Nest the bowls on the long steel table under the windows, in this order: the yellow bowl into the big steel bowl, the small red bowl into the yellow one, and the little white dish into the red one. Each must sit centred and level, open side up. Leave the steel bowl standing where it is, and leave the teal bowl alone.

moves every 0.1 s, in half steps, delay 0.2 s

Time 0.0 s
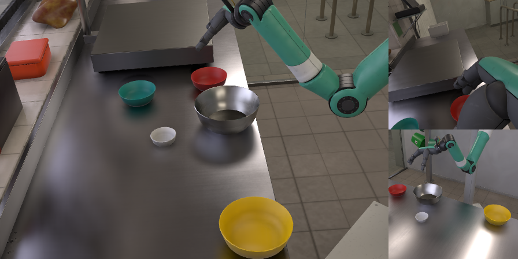C536 R500655589433571520529500596119t521486652i530630654m506630655

hold
R505502489502498500500t500506501i500494501m500494500
R511508472504494499500t500511501i500489501m500488500
R519514451507490497500t500511501i500488501m500488500
R525518436509486498500t500512500i500489500m500488500
R530522423513482497500t500512500i500489500m500488500
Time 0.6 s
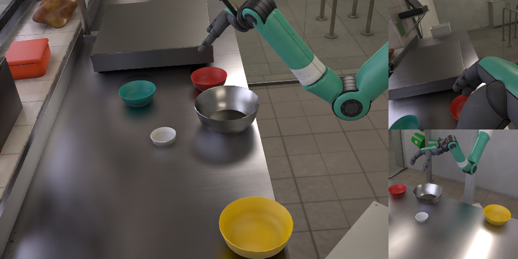C536 R503656583433571520525497597102t522496653i530619655m506620654

R532524413517476498500t500512500i500490500m500488500
R533524409519472496500t500513500i500489500m500488500
R534524413519472496500t500511500i500489500m500488500
R531524417519470496500t500510500i500489500m500488500
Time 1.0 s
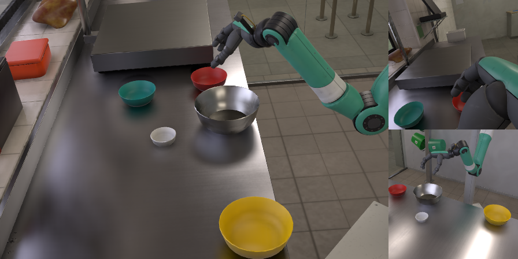C536 R510661564431571517508484598075t521510653i530606655m506606655

R530522421519470496500t500509500i500489500m500488500
R530520425519470496500t500509500i500488500m500488500
R527522426517470496500t500509500i500489500m500494500
R527522428517470496500t500509500i500493500m500495500
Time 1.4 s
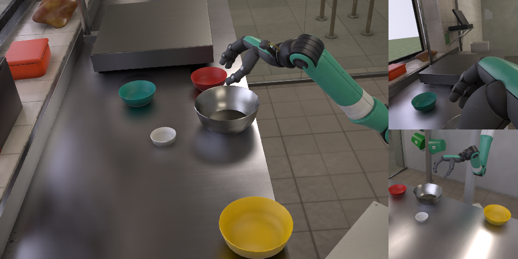C536 R517666546430571513486469594048t521522653i530592655m506590655

R526520432519470496500t500502499i500496499
R526518432519470496500t501513497i500489497m500492498
R526520432519470496500t500502500i500499500m500498500
R526520432519470496500t500507499i500496499m500498499
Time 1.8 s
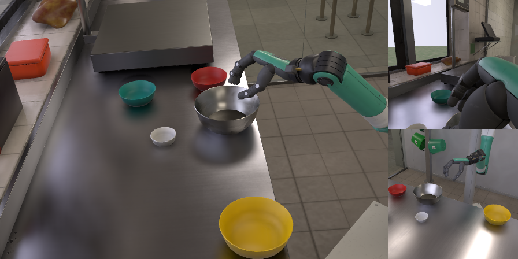C536 R523671528430571507462455581027t522534652i530579653m506583654

R524520432519470496500t501514497i500493498m500496499
R524520432519470496500t500498501i500504501m500501501
R524522432518470494500m500502501
R524522430518470494500i500508502
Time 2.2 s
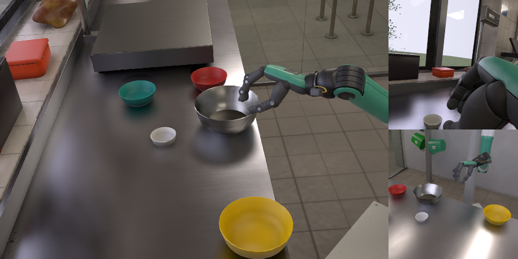C536 R529676513432573504444445562020t522539652i530579654m506582654

R525520428519470496500
R527522426519470496500
R527524426517470496500
R526524422517470496500
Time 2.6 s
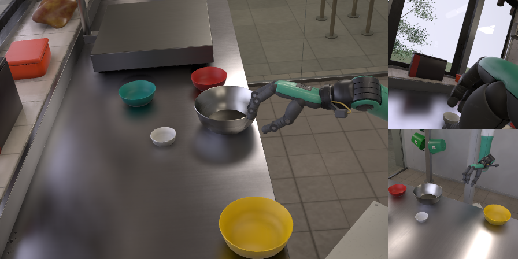C536 R535680496434575500431439539031t522532653i530584655m506584654

R527526416520470494500
R528528412520470494500
R531530409517470496500
R532534407515474495500
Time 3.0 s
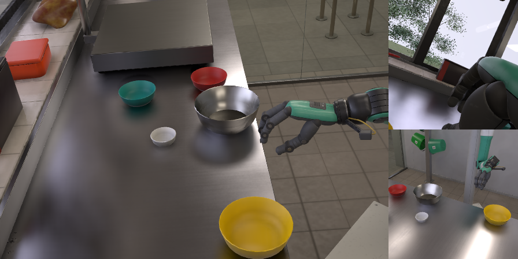C536 R542686478436577498423437513031t522532653i530584655m506584654

R530536406513476495500
R526536414509482496500
R522538421505490497500
R516538432502494498500
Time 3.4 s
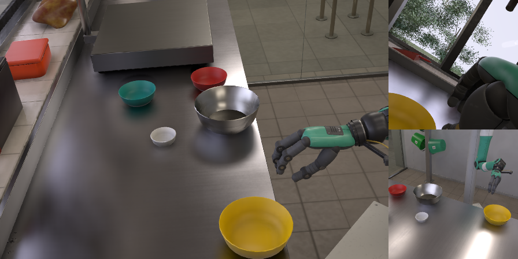C536 R548693460438579496421438497031t522532653i530584655m506584654

R510536447
R504534466
R498530481
R498520491
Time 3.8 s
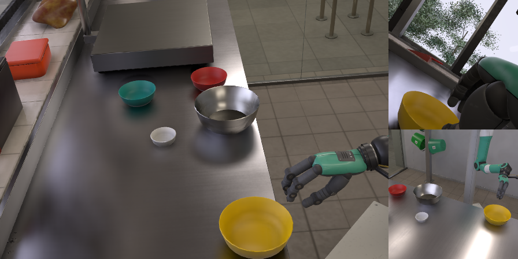C536 R550702448439579496421439494031t522532653i530584655m506584654

hold
hold
hold
R496510499
R490520498
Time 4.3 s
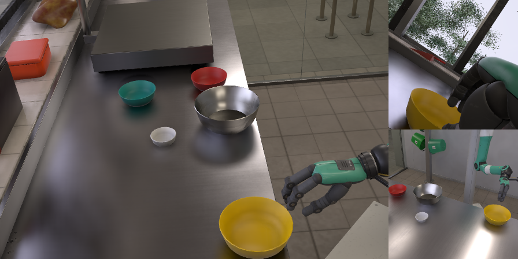C536 R550703447439579496421439494031t522532653i530584655m506584654

R488530499
R488534499t500503500i500497500m500497500
R488532499t500504500m500499500
R490528500t500511498i500493499m500497499
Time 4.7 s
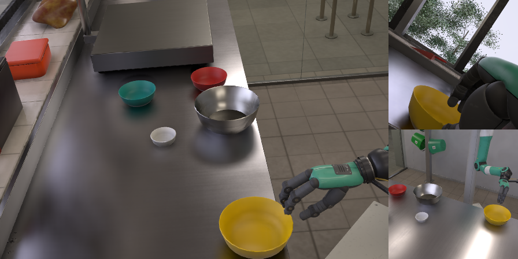C536 R548710447439579496421439494030t522533653i530584655m506583654

R492520500t500504500i500496500m500496500
R494514499t500504499i500497499m500498500
R496510499t501512497i500492498m500495499
R498506500t500502500i500496500m500497500
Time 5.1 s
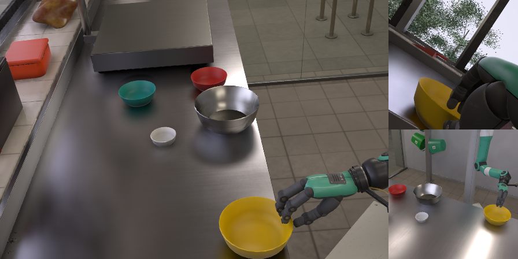C536 R546714447439579496421439494019t522539653i530578654m506579654

R500502500i500499501m500496500
Rt499497502i500500501m500497501
Rt499500501i500497500m500496500
Rt500502500i500496500m500496500
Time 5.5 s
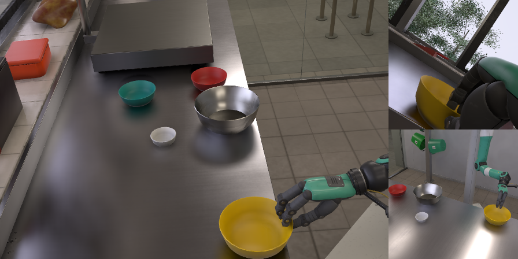C536 R545715447439579496421439494012t522542653i530574654m506575654

Rt500504500i500496500m500495500
Rt500504500i500496500m500496500
Ri500496500m499500500
Rt500503500i500496500m500501500
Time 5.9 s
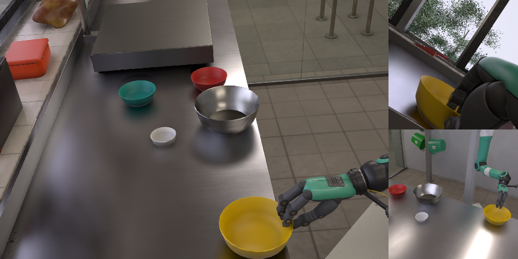C536 R545715447439579496421439494005t522545653i530570654m506571655

Rt500505498i500497499m500497499
Rt502518493i500489495m501492497
R500498500t504529487i499481491m501489495
R500484502t504531486i499480490m501489495
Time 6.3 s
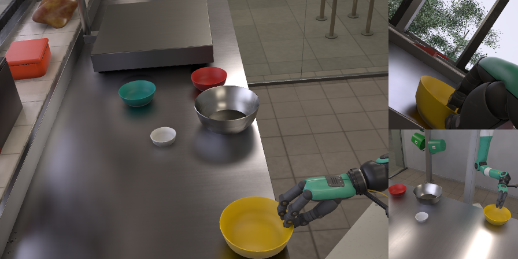C536 R545715447439579496421439494000t522549652i530567654m506569654

R499466506i499480491
R497452522
R495442540500502500500
R494444564500506500500
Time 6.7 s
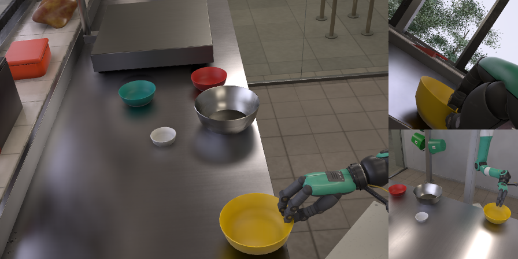C536 R545708450439579496421439494000t522550652i530567654m506569654

R489450584500512502500
R488460598500516502500
R487468600500518500500
R487474602500520500500
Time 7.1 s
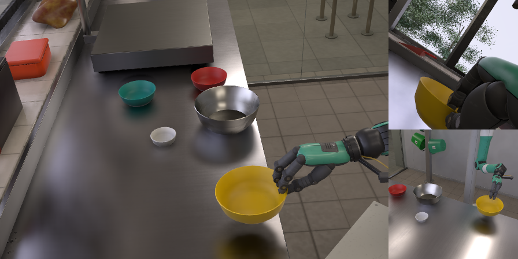C536 R543698466440580499420440500000t522550652i530567654m506569654

R487478602502524502500
R487482602502526502500
R485482601502526500500
R487486604502526500500
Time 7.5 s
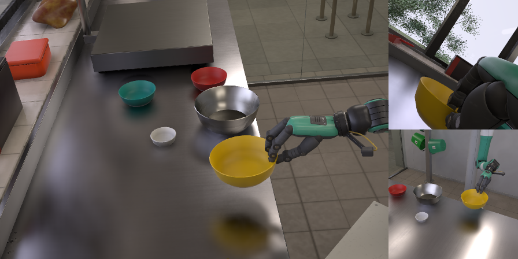C536 R540693492441580510421440515000t522550652i530567654m506569654

R487486604500526500500
R485486603500526500500
R485488603502526500500
R486490606502524500500
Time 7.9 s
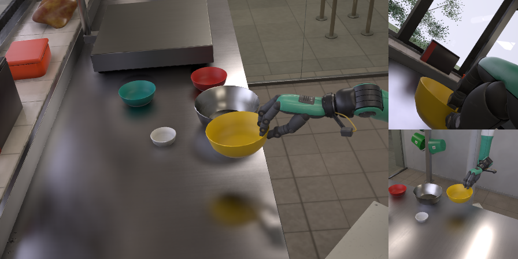C536 R538691513444581519424441528000t522550652i530567654m506569654

R486490606502522500500
R484492605502522500500
R485494603502518500500
R486498595502514500500
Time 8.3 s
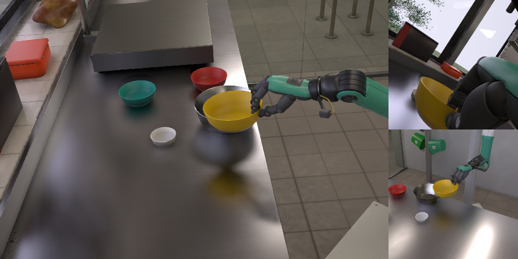C536 R534689539449581528430442541000t522550652i530567654m506569654

R489498586502510502500
R489502573
R492508562
R494512544
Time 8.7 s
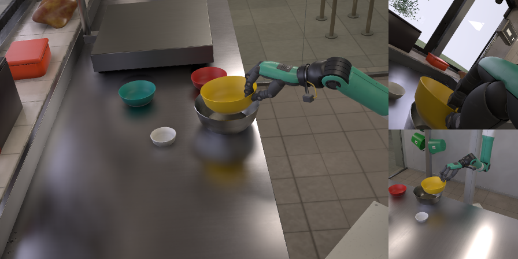C536 R532689557451581531432442545000t522550652i530567654m506569654

R496514528
R497510514
R499502504502502500500
hold
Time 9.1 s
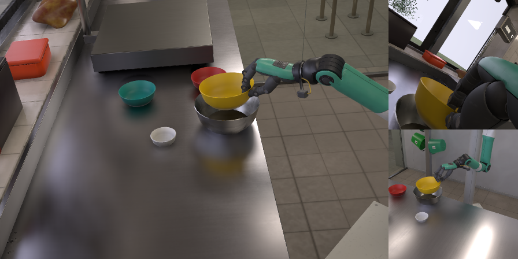C536 R531692563451581531432442545000t522550652i530567654m506569654

hold
R500510500498500498500
R498520502495500493500
R493528505491500486500
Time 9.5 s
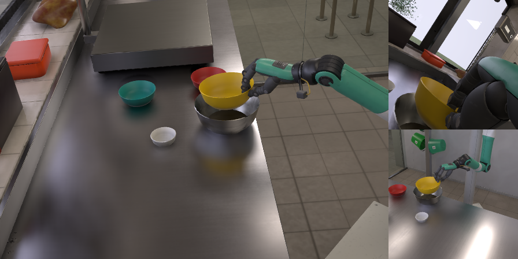C536 R531693563453582531431443546000t522550652i530567654m506569654

R490532506490500479500t505529487i499479490m500489494
R493530505490500481500
R495526503492500488500
R498522502497500495500
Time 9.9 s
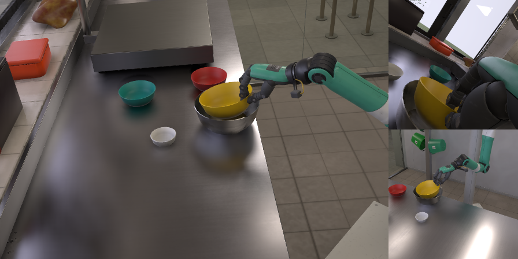C536 R530700563463589525425455549000t523549652i539564653m506570654

R498522500i490484492m501486493
R500516500
R500508500500500500500t504523491i492484492m500489495
Rt504507498i502493498m500497499
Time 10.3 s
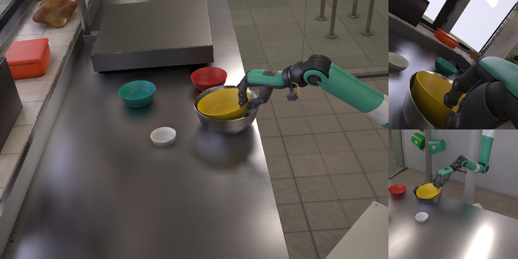C536 R530705564465591524424458550000t520550652i532566654m506570655

Rt503499500i508498499m500501500
R500496500t503498500i507499499m500502500
R500494500t501498500i503500499m500502500
R498494502t501498500i501501500m500503500
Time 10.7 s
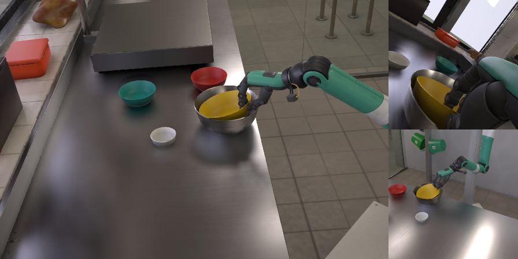C536 R530705564466591524424458550001t521547652i539566654m506572655

R497492503t500496500i500505500m500504500
R498490502t500496500i498507500m500502499
R498488502i498505500
Ri497503501
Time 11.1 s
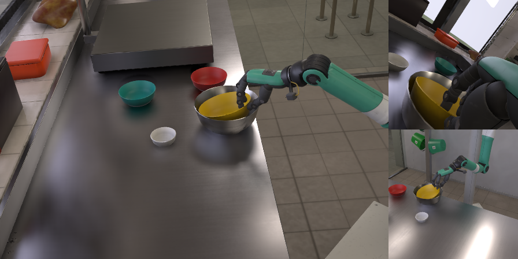C536 R529703564465591524424458550010t522543653i539570653m506575655

Ri496501501
Rt500500501i495501501
hold
R500496500t500496500i497504500m500504500
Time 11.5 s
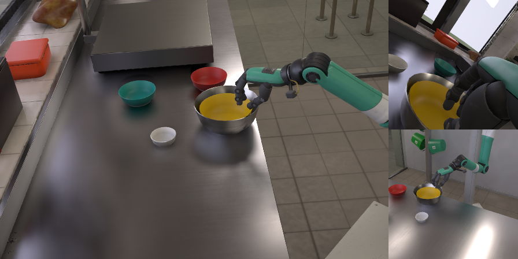C536 R529702564465591524424458550012t522541653i533574655m506575654

R502484498t500490500i497510500m500509500
R504468501
R502456517
R500452537502502502500
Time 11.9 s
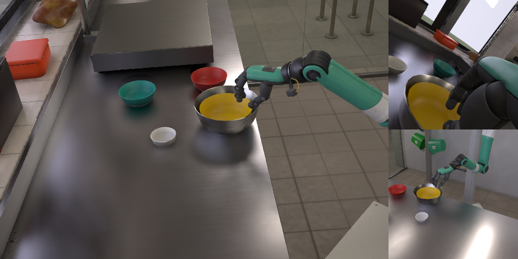C536 R530697565465591524424458550029t521533653i530583655m506583654

R494464562503502505500
R489480586505502507500m500501500
R484496597506504510500
R484506599508504512500
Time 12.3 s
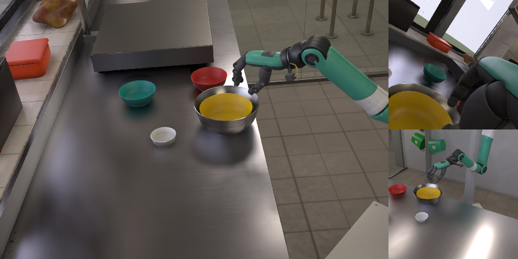C536 R528691580462589526427454550032t521532653i530584655m506584654

R482512596509504512500
R482518596509504512500
R481522594509504512500
R481526594509504512500
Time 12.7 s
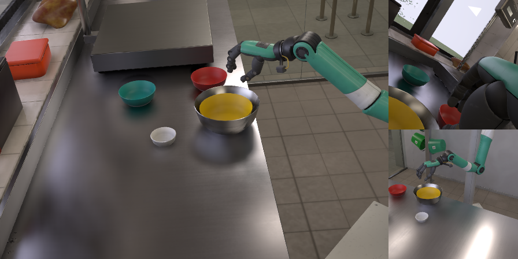C536 R523693602455583532432445549032t521532653i530584655m506584654

R481530584508504510500
R480532571505502507500
R481536555503502505500
R484538542
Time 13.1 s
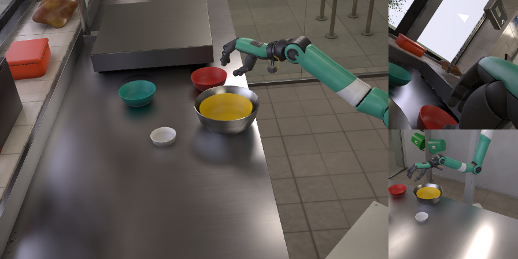C536 R520699618451579536437439548032t521532653i530584655m506584654

R488534524
R491526510
R495516503
hold
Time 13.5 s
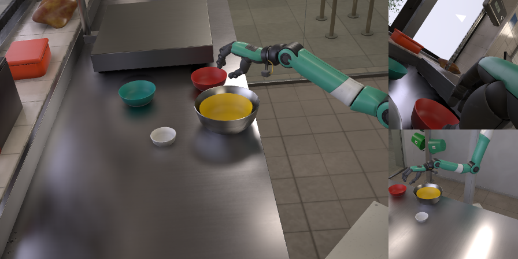C536 R517706625451578537438438548032t521532653i530584655m506584654

hold
hold
R498510502
R495520505
R490530506
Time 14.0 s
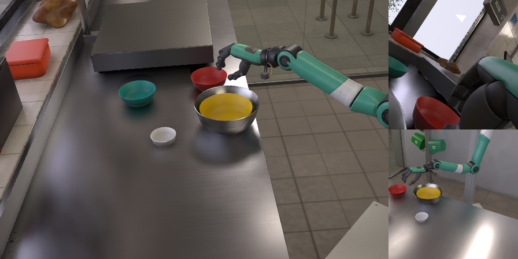C536 R516707625451578538438438547032t521532653i530584655m506585654

R490534508t500503500i500497500m500498500
R490534508i500498499m500499500
R492528506t501510498i500493499m500497500
R493522505t500504500i500496500m500496500
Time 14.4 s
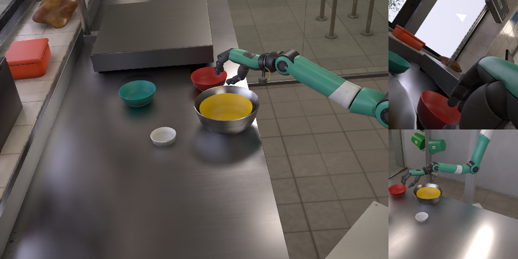C536 R515714627451578538438438548030t521533653i530583655m506584654

R495516503t500503500
R498510502t499500501i500497501m500496501
Rt499502500i500496500m500496500
R500502500t500503500i500495500m500495500
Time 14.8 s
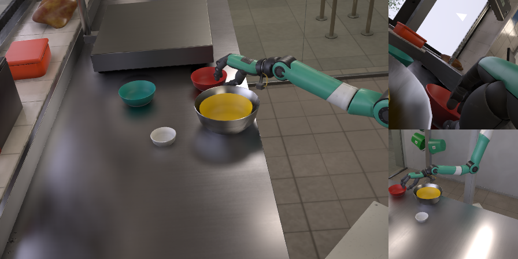C536 R513718628450578538438438547020t522538653i530578655m506579654

Rt500504500i500494500m500494500
Rt500504500i500495500m500495500
R500500500t500504500i500494500m500495500
Rt500504500i500494500m500495500
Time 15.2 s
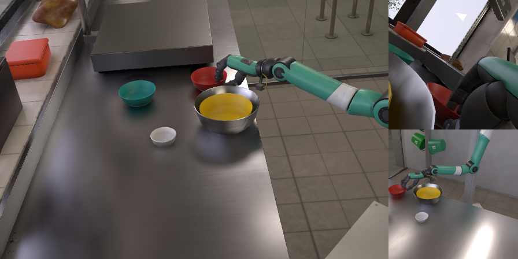C536 R513719628450578538438438548010t521542653i530571655m506573655

Rt500504500i500494500m500495500
Rt500504500i500497499m500495500
Rt500505499i500494498m500499499
Rt501515494i499488495m500497497
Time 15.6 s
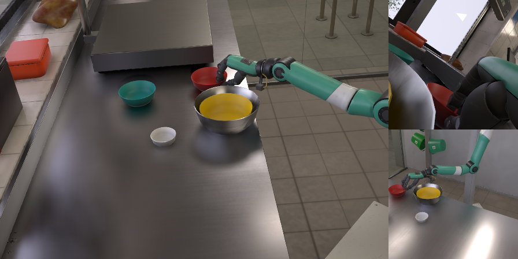C536 R513719628450578538438438548002t522545653i530567656m506568655

Rt503524490i499482492m500493496
R500498500t503526489i499481492m501492496
R500484500m501491496
R500468498
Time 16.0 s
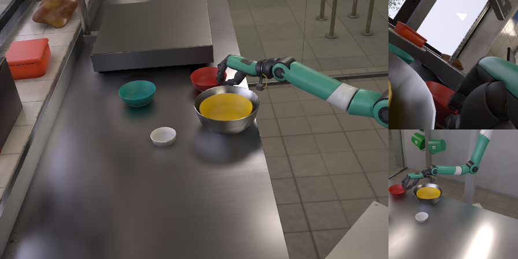C536 R513719628451578537438438548000t521548652i530565654m506567654

R502450492502498500500
R504434481500496500500
R511426461498492500500
R516428440498488500500
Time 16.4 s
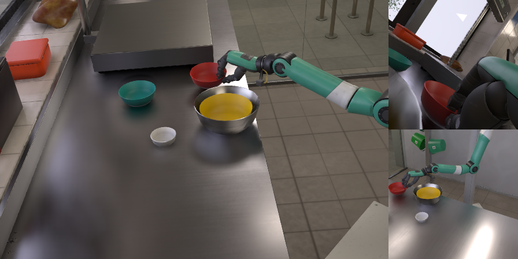C536 R514709626450578537437438547000t521547652i530564655m506567654

R520440422500484500500
R522452413498482500500
R525462407498482498500
R526470405498482498500
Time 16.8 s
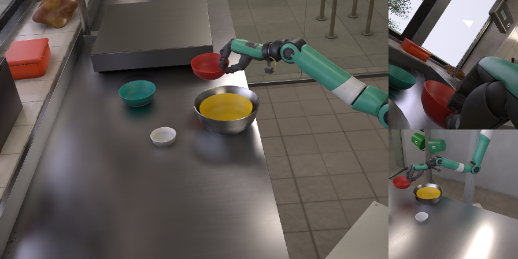C536 R518695609447579531432439540000t521547652i530564655m506567654

R525478401496480499500
R524484403496482499500
R523492407498484500500
R521500417498488500500
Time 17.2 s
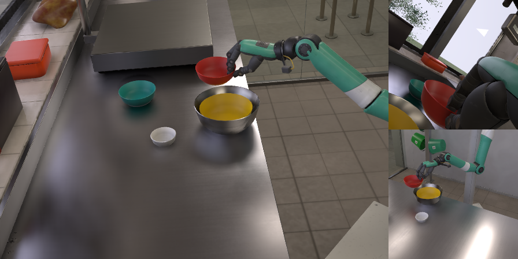C536 R523690588445580523426440531000t521547652i530564655m506567654

R518510430498492500500
R513516443
R509520461
R505522477
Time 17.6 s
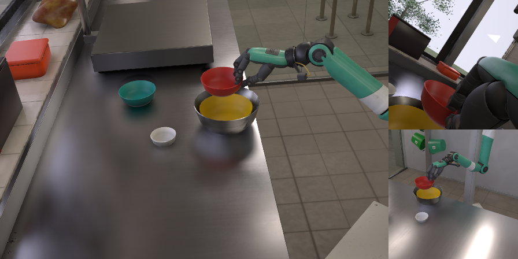C536 R527691572444581519424441527000t521547652i530564654m506567654

R503514488
hold
R500500500
Rt505525489m500492496
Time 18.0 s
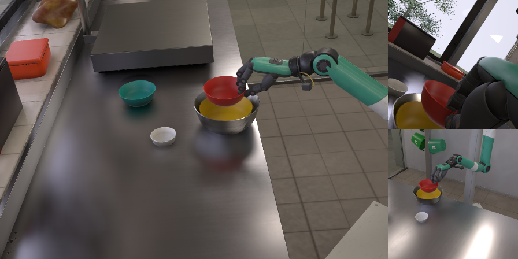C536 R528695569444581519424441527000t521547652i530564654m506567654

R500500500
R500508500497500493500
R500516502495500487500
R497518503492502480500
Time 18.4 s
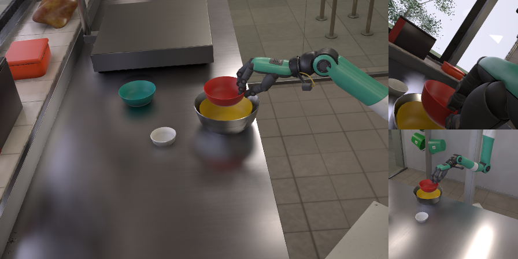C536 R528695569444581518424441527000t521547652i530564655m506566654

R495518503490504473500
R491516502490504471500
R491518504490502471500
R491522502491502477500
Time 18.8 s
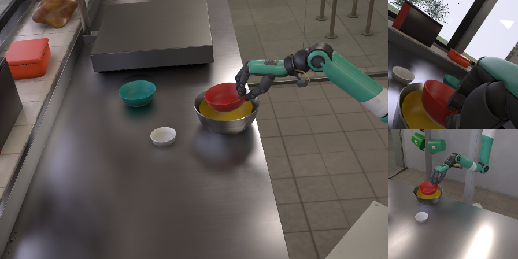C536 R528700569459590514416457532000t521547652i530564655m506566654

R493524503493502484500
R498522502496502491500
R500520500
R500514500
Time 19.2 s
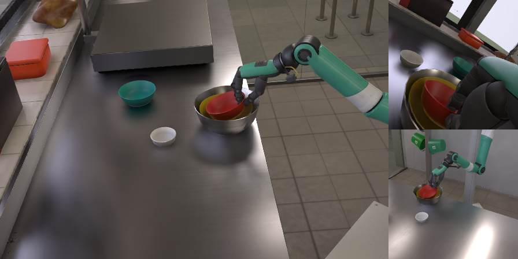C536 R527705569474596509411473536000t521547652i530564655m506566654

R500510500t503520492i499486494m500494497
Rt501508498i500495498m500498499
R500498500t500499500i500501500m500501500
R498494500t500499500i500501500
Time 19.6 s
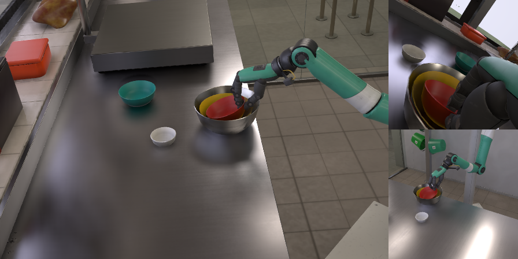C536 R527708569475596508411474536000t521547652i530564655m506566654

R498494500t500499500i500502500m500502500
R498494502t500498500i500502500m500502500
R498492502t500496500i500506500m500506500
R498490502t501494500i500508500
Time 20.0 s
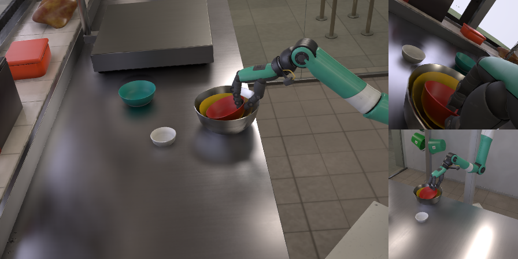C536 R527707569475596508411473536002t521545653i530567655m506569654

R498488502i500506500
R498492502t500499501
Rt500502501
hold
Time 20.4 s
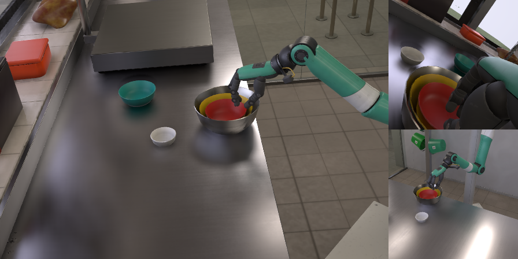C536 R526705570475596508411473536014t522539653i530574655m506574654

hold
R500486498
R501470496t500498500i500502500m500503501
R492456488t500492500i500508500m500508501
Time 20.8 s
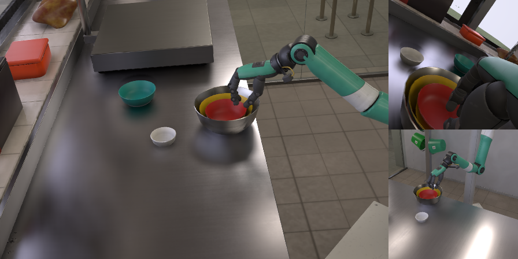C536 R526704570475596508411473536012t522541654i530574655m506574654

R476452480502500502500t500490500i500509500m500510501
R450462468505500507500m500507500
R429480459505500513500
R420496457508500518500
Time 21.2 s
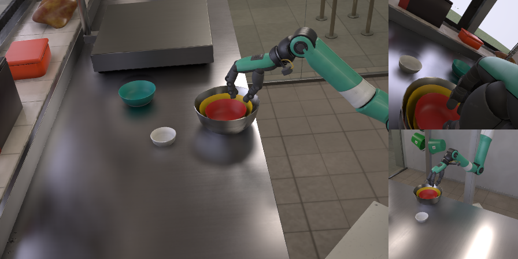C536 R522696567473596509411471536028t521534654i530582655m506582655

R417506458508500520500i500501500
R417512458510500521500
R417518460510500521500
R417524460507500522500
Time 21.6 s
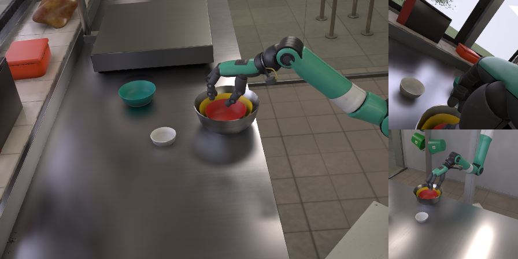C536 R504695558461591515416459534032t521531654i530584655m506584655

R418528463508498520500
R428532467506498518500
R436534473505500513500
R449536482504500509500
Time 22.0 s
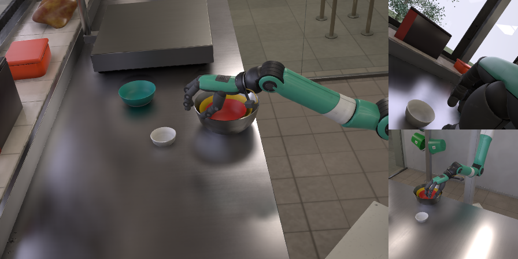C536 R483701549448583521423444531032t521531654i530584655m506584655

R461538491
R476534499
R487526501
R496514501
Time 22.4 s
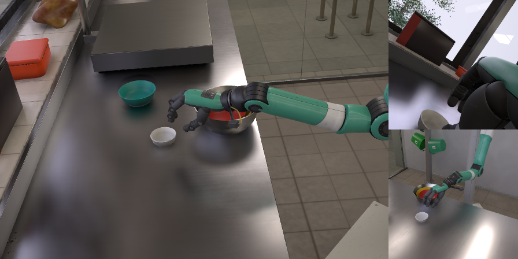C536 R474707546445581522425441530032t521531654i530584655m506584655

R498504502
hold
hold
R498510502
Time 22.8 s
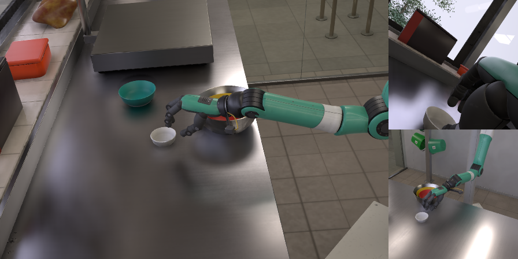C536 R473710546445580522425441530032t521531654i530584655m506584655

R493520503
R491530504
R488534506t500504500i500496500m500497500
R488534506t500504499i500497499m500498499
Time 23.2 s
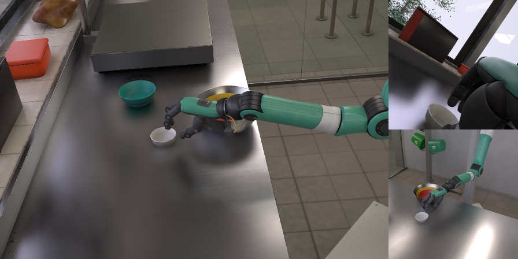C536 R472714547445580522425441530032t521531654i530584655m506584655

R491528504t500509498i500495499m500497499
R493522503t500504500i500496500m500495500
R495516503t500501500i500499500m500499500
R498508502t500505499i500497499m500498499
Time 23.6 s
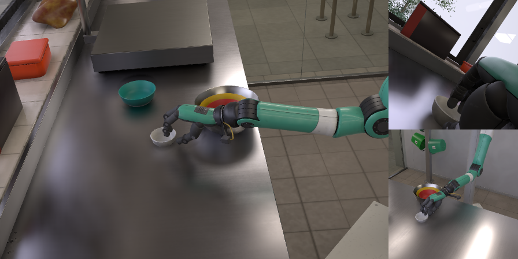C536 R470721548445581522425441530020t522538653i530579654m506579654

R498506500t500502500i500497500m500497500
R498504500t500502501
Rt500500501i500498501m500497501
Rt500502501i500496500m500495500
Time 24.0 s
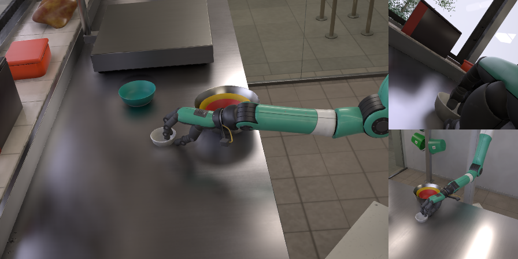C536 R469722548445580522425441530014t522542653i530576654m506577654

Rt500503500i500496500m500495500
Rt500503500i500495500m500495500
Rt500504500i500496500m500495500
Ri500495500m500495500
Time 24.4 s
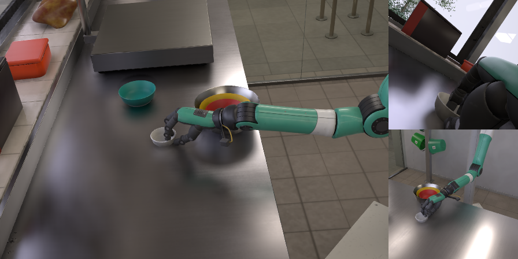C536 R469722548445581522425441530006t522545653i530571655m506571655

Rt500504500i500495500m500499500
Rt500503499i500498499m500499499
Rt501509496i500495497m500497498
Rt501515494i500492496m501494497
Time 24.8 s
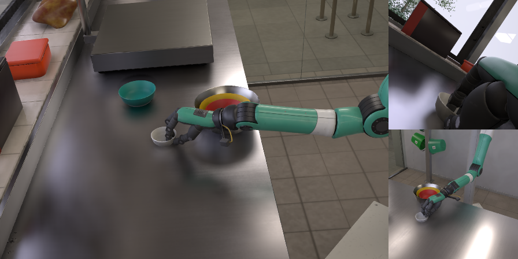C536 R469722548445580522425441530003t522546654i530569655m506570655

Rt501516495
Rt501514495
Ri499492497
hold
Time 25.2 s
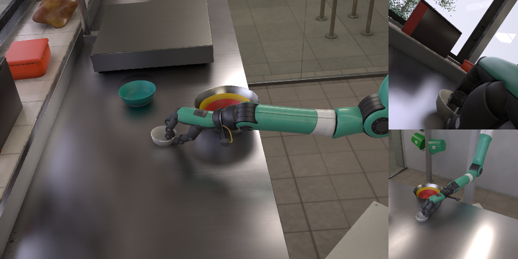C536 R469722548445581522425441530000t522548652i530568654m506569654

R500498500
R500486500
R502470500
R507452504
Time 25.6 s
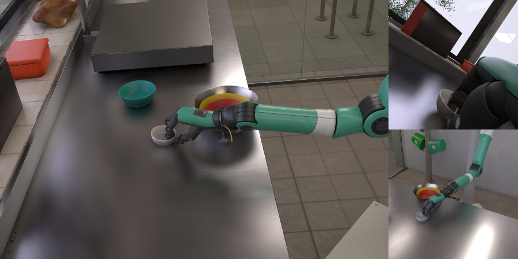C536 R469720548445580522425441530000t522548652i529568654m506569654

R515440507
R532432513
R551430520500502500500
R568440528502502498500
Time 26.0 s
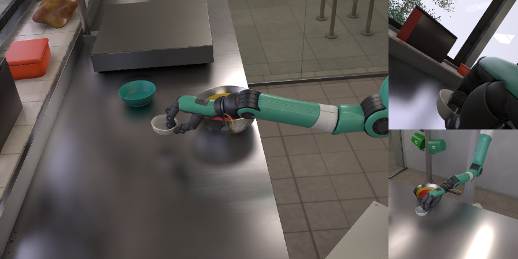C536 R475707550445580522425441530000t522548652i529568654m506568654

R579454532502502498500
R584466536
R586474536500502498500
R588482539502504498500
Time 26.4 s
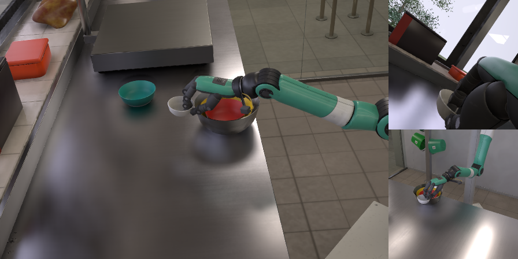C536 R492697557445580523425441530000t522548652i529568654m506568654

R590488539
R584496536
R575504531500502498500
R562514526
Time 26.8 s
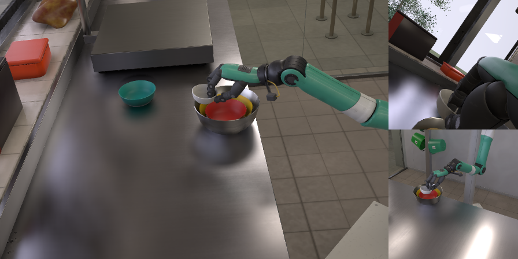C536 R511695565446580525426441531000t522548652i529568654m506568654

R550522522
R533524516
R521522509
R509514504
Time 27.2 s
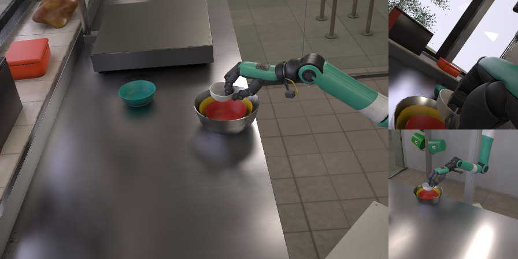C536 R520698569446581525426441531000t522548652i529568654m506568654

hold
hold
hold
R500508502497500493500
R500516502493500486500
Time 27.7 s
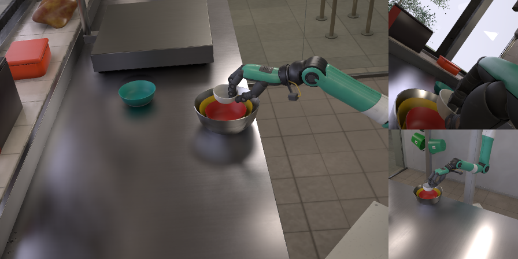C536 R521700570447581525425441531000t522548652i529568654m506568654

R500516502488500481500
R497514503485500478500
R495514505483498476500
R495514505485498474500
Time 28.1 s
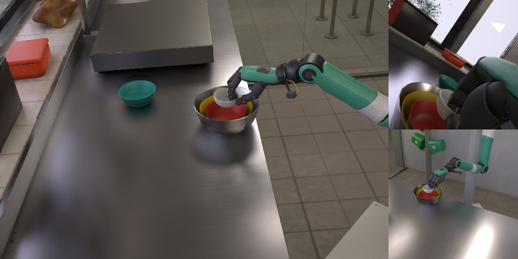C536 R522704570456588520419452535000t522548652i529568654m506568654

R495516505485500474500
R495518505485500476500
R495520505486500480500
R495522503491498486500
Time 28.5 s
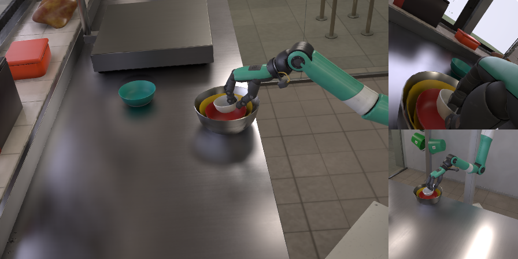C536 R521708571474596508412472539000t522548652i529568654m506568654

R498522502496498491500
R500518500
R500514498
R500508498t501510497i500494498m500496498
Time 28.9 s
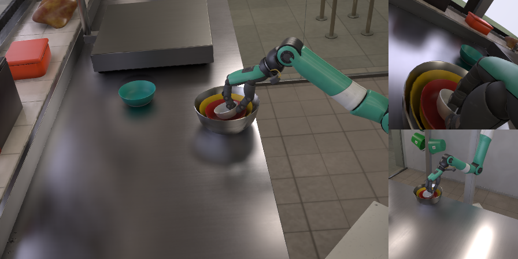C536 R521713571483599502409483539000t522548652i529568654m506568654

R500502500t500503499i500498499m500499499
R500498500t500499500i500501500m500501500
R498496502t500499500i500501500m500502500
R498494502t500498500i500502500m500502500
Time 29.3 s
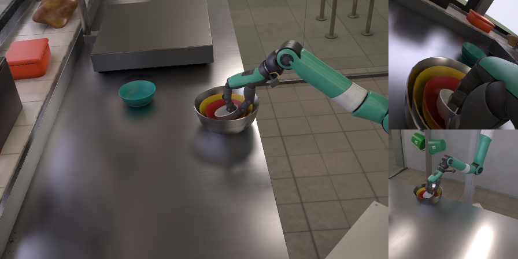C536 R521714571483599502409483539001t522547653i530568654m506569654

R498494502t500498500i500502500m500502500
R498492502t500497500i500503500m500502500
R498490502t500498500i500502500m500502500
R498488502i500502500m500503500
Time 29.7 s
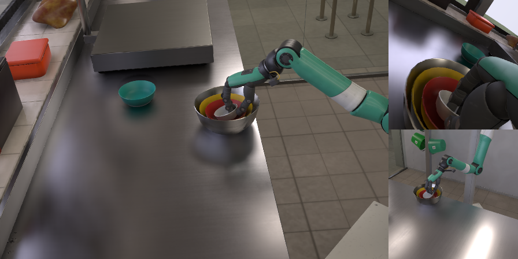C536 R521713571483598502409483539006t522544653i530571654m506571654

Rt500499500i500502500
Rt500499500
Rt500498501i500502501
hold
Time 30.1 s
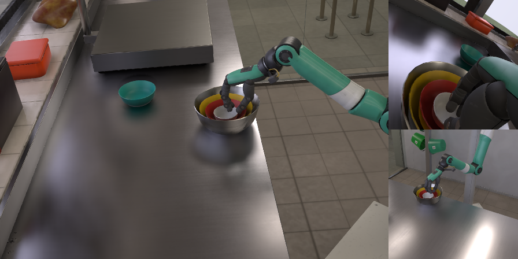C536 R520712571483598502409483539012t521542653i530574654m506575654

R500496500
R500486500
R502472498t500498500i500502500m500503501
R505456497501502504500t500492500i500508500m500508501
R507444495504502509500t500487500i500513500m500513500
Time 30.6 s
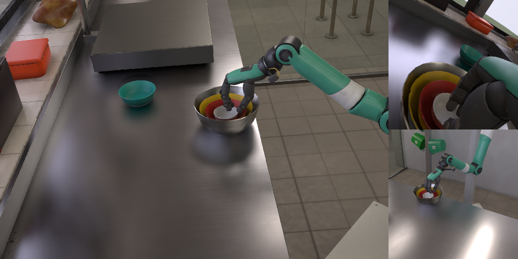C536 R520708571483598502410483539014t521541654i530575655m506575654

R512438494511504515500
R514436493514504522500
R512438491515504526500
R512444492515506526500
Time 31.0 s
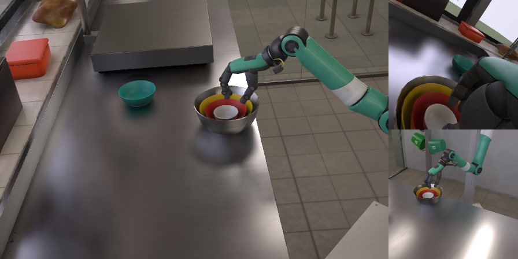C536 R522695570472595510413470540039t521529654i530588655m506587654

R514446493515506526500
R514446491515504526500
R514448491514504522500
R514454491510504519500
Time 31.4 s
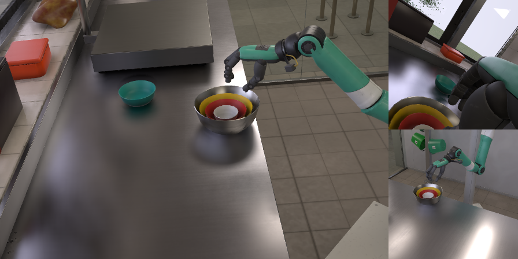C536 R524682569454586521423449538040t521528653i530588655m506588654

R512462492507502514500
R512470494506502510500
hold
R502496500
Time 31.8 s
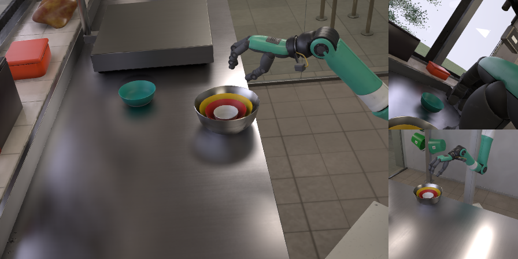C536 R527673568446580527429439537040t521528653i530588655m506588654

hold
hold
hold
hold
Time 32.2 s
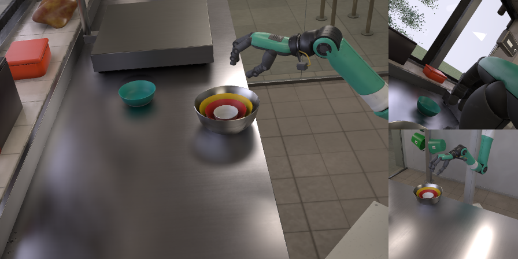C536 R527672568445579528430438536040t521528653i530588655m506588654

hold
hold
hold
hold
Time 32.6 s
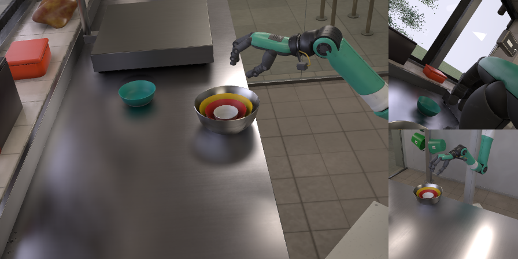C536 R527672568445579528430438536040t521528653i530588655m506588654

hold
hold
hold
hold
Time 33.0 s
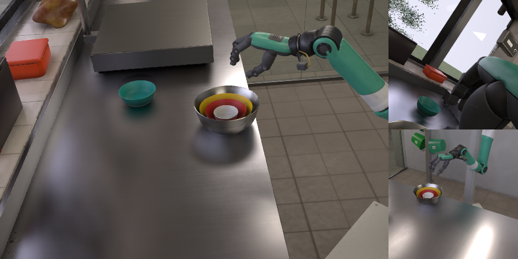C536 R527672568445579528430438536040t521528653i530588655m506588654

done
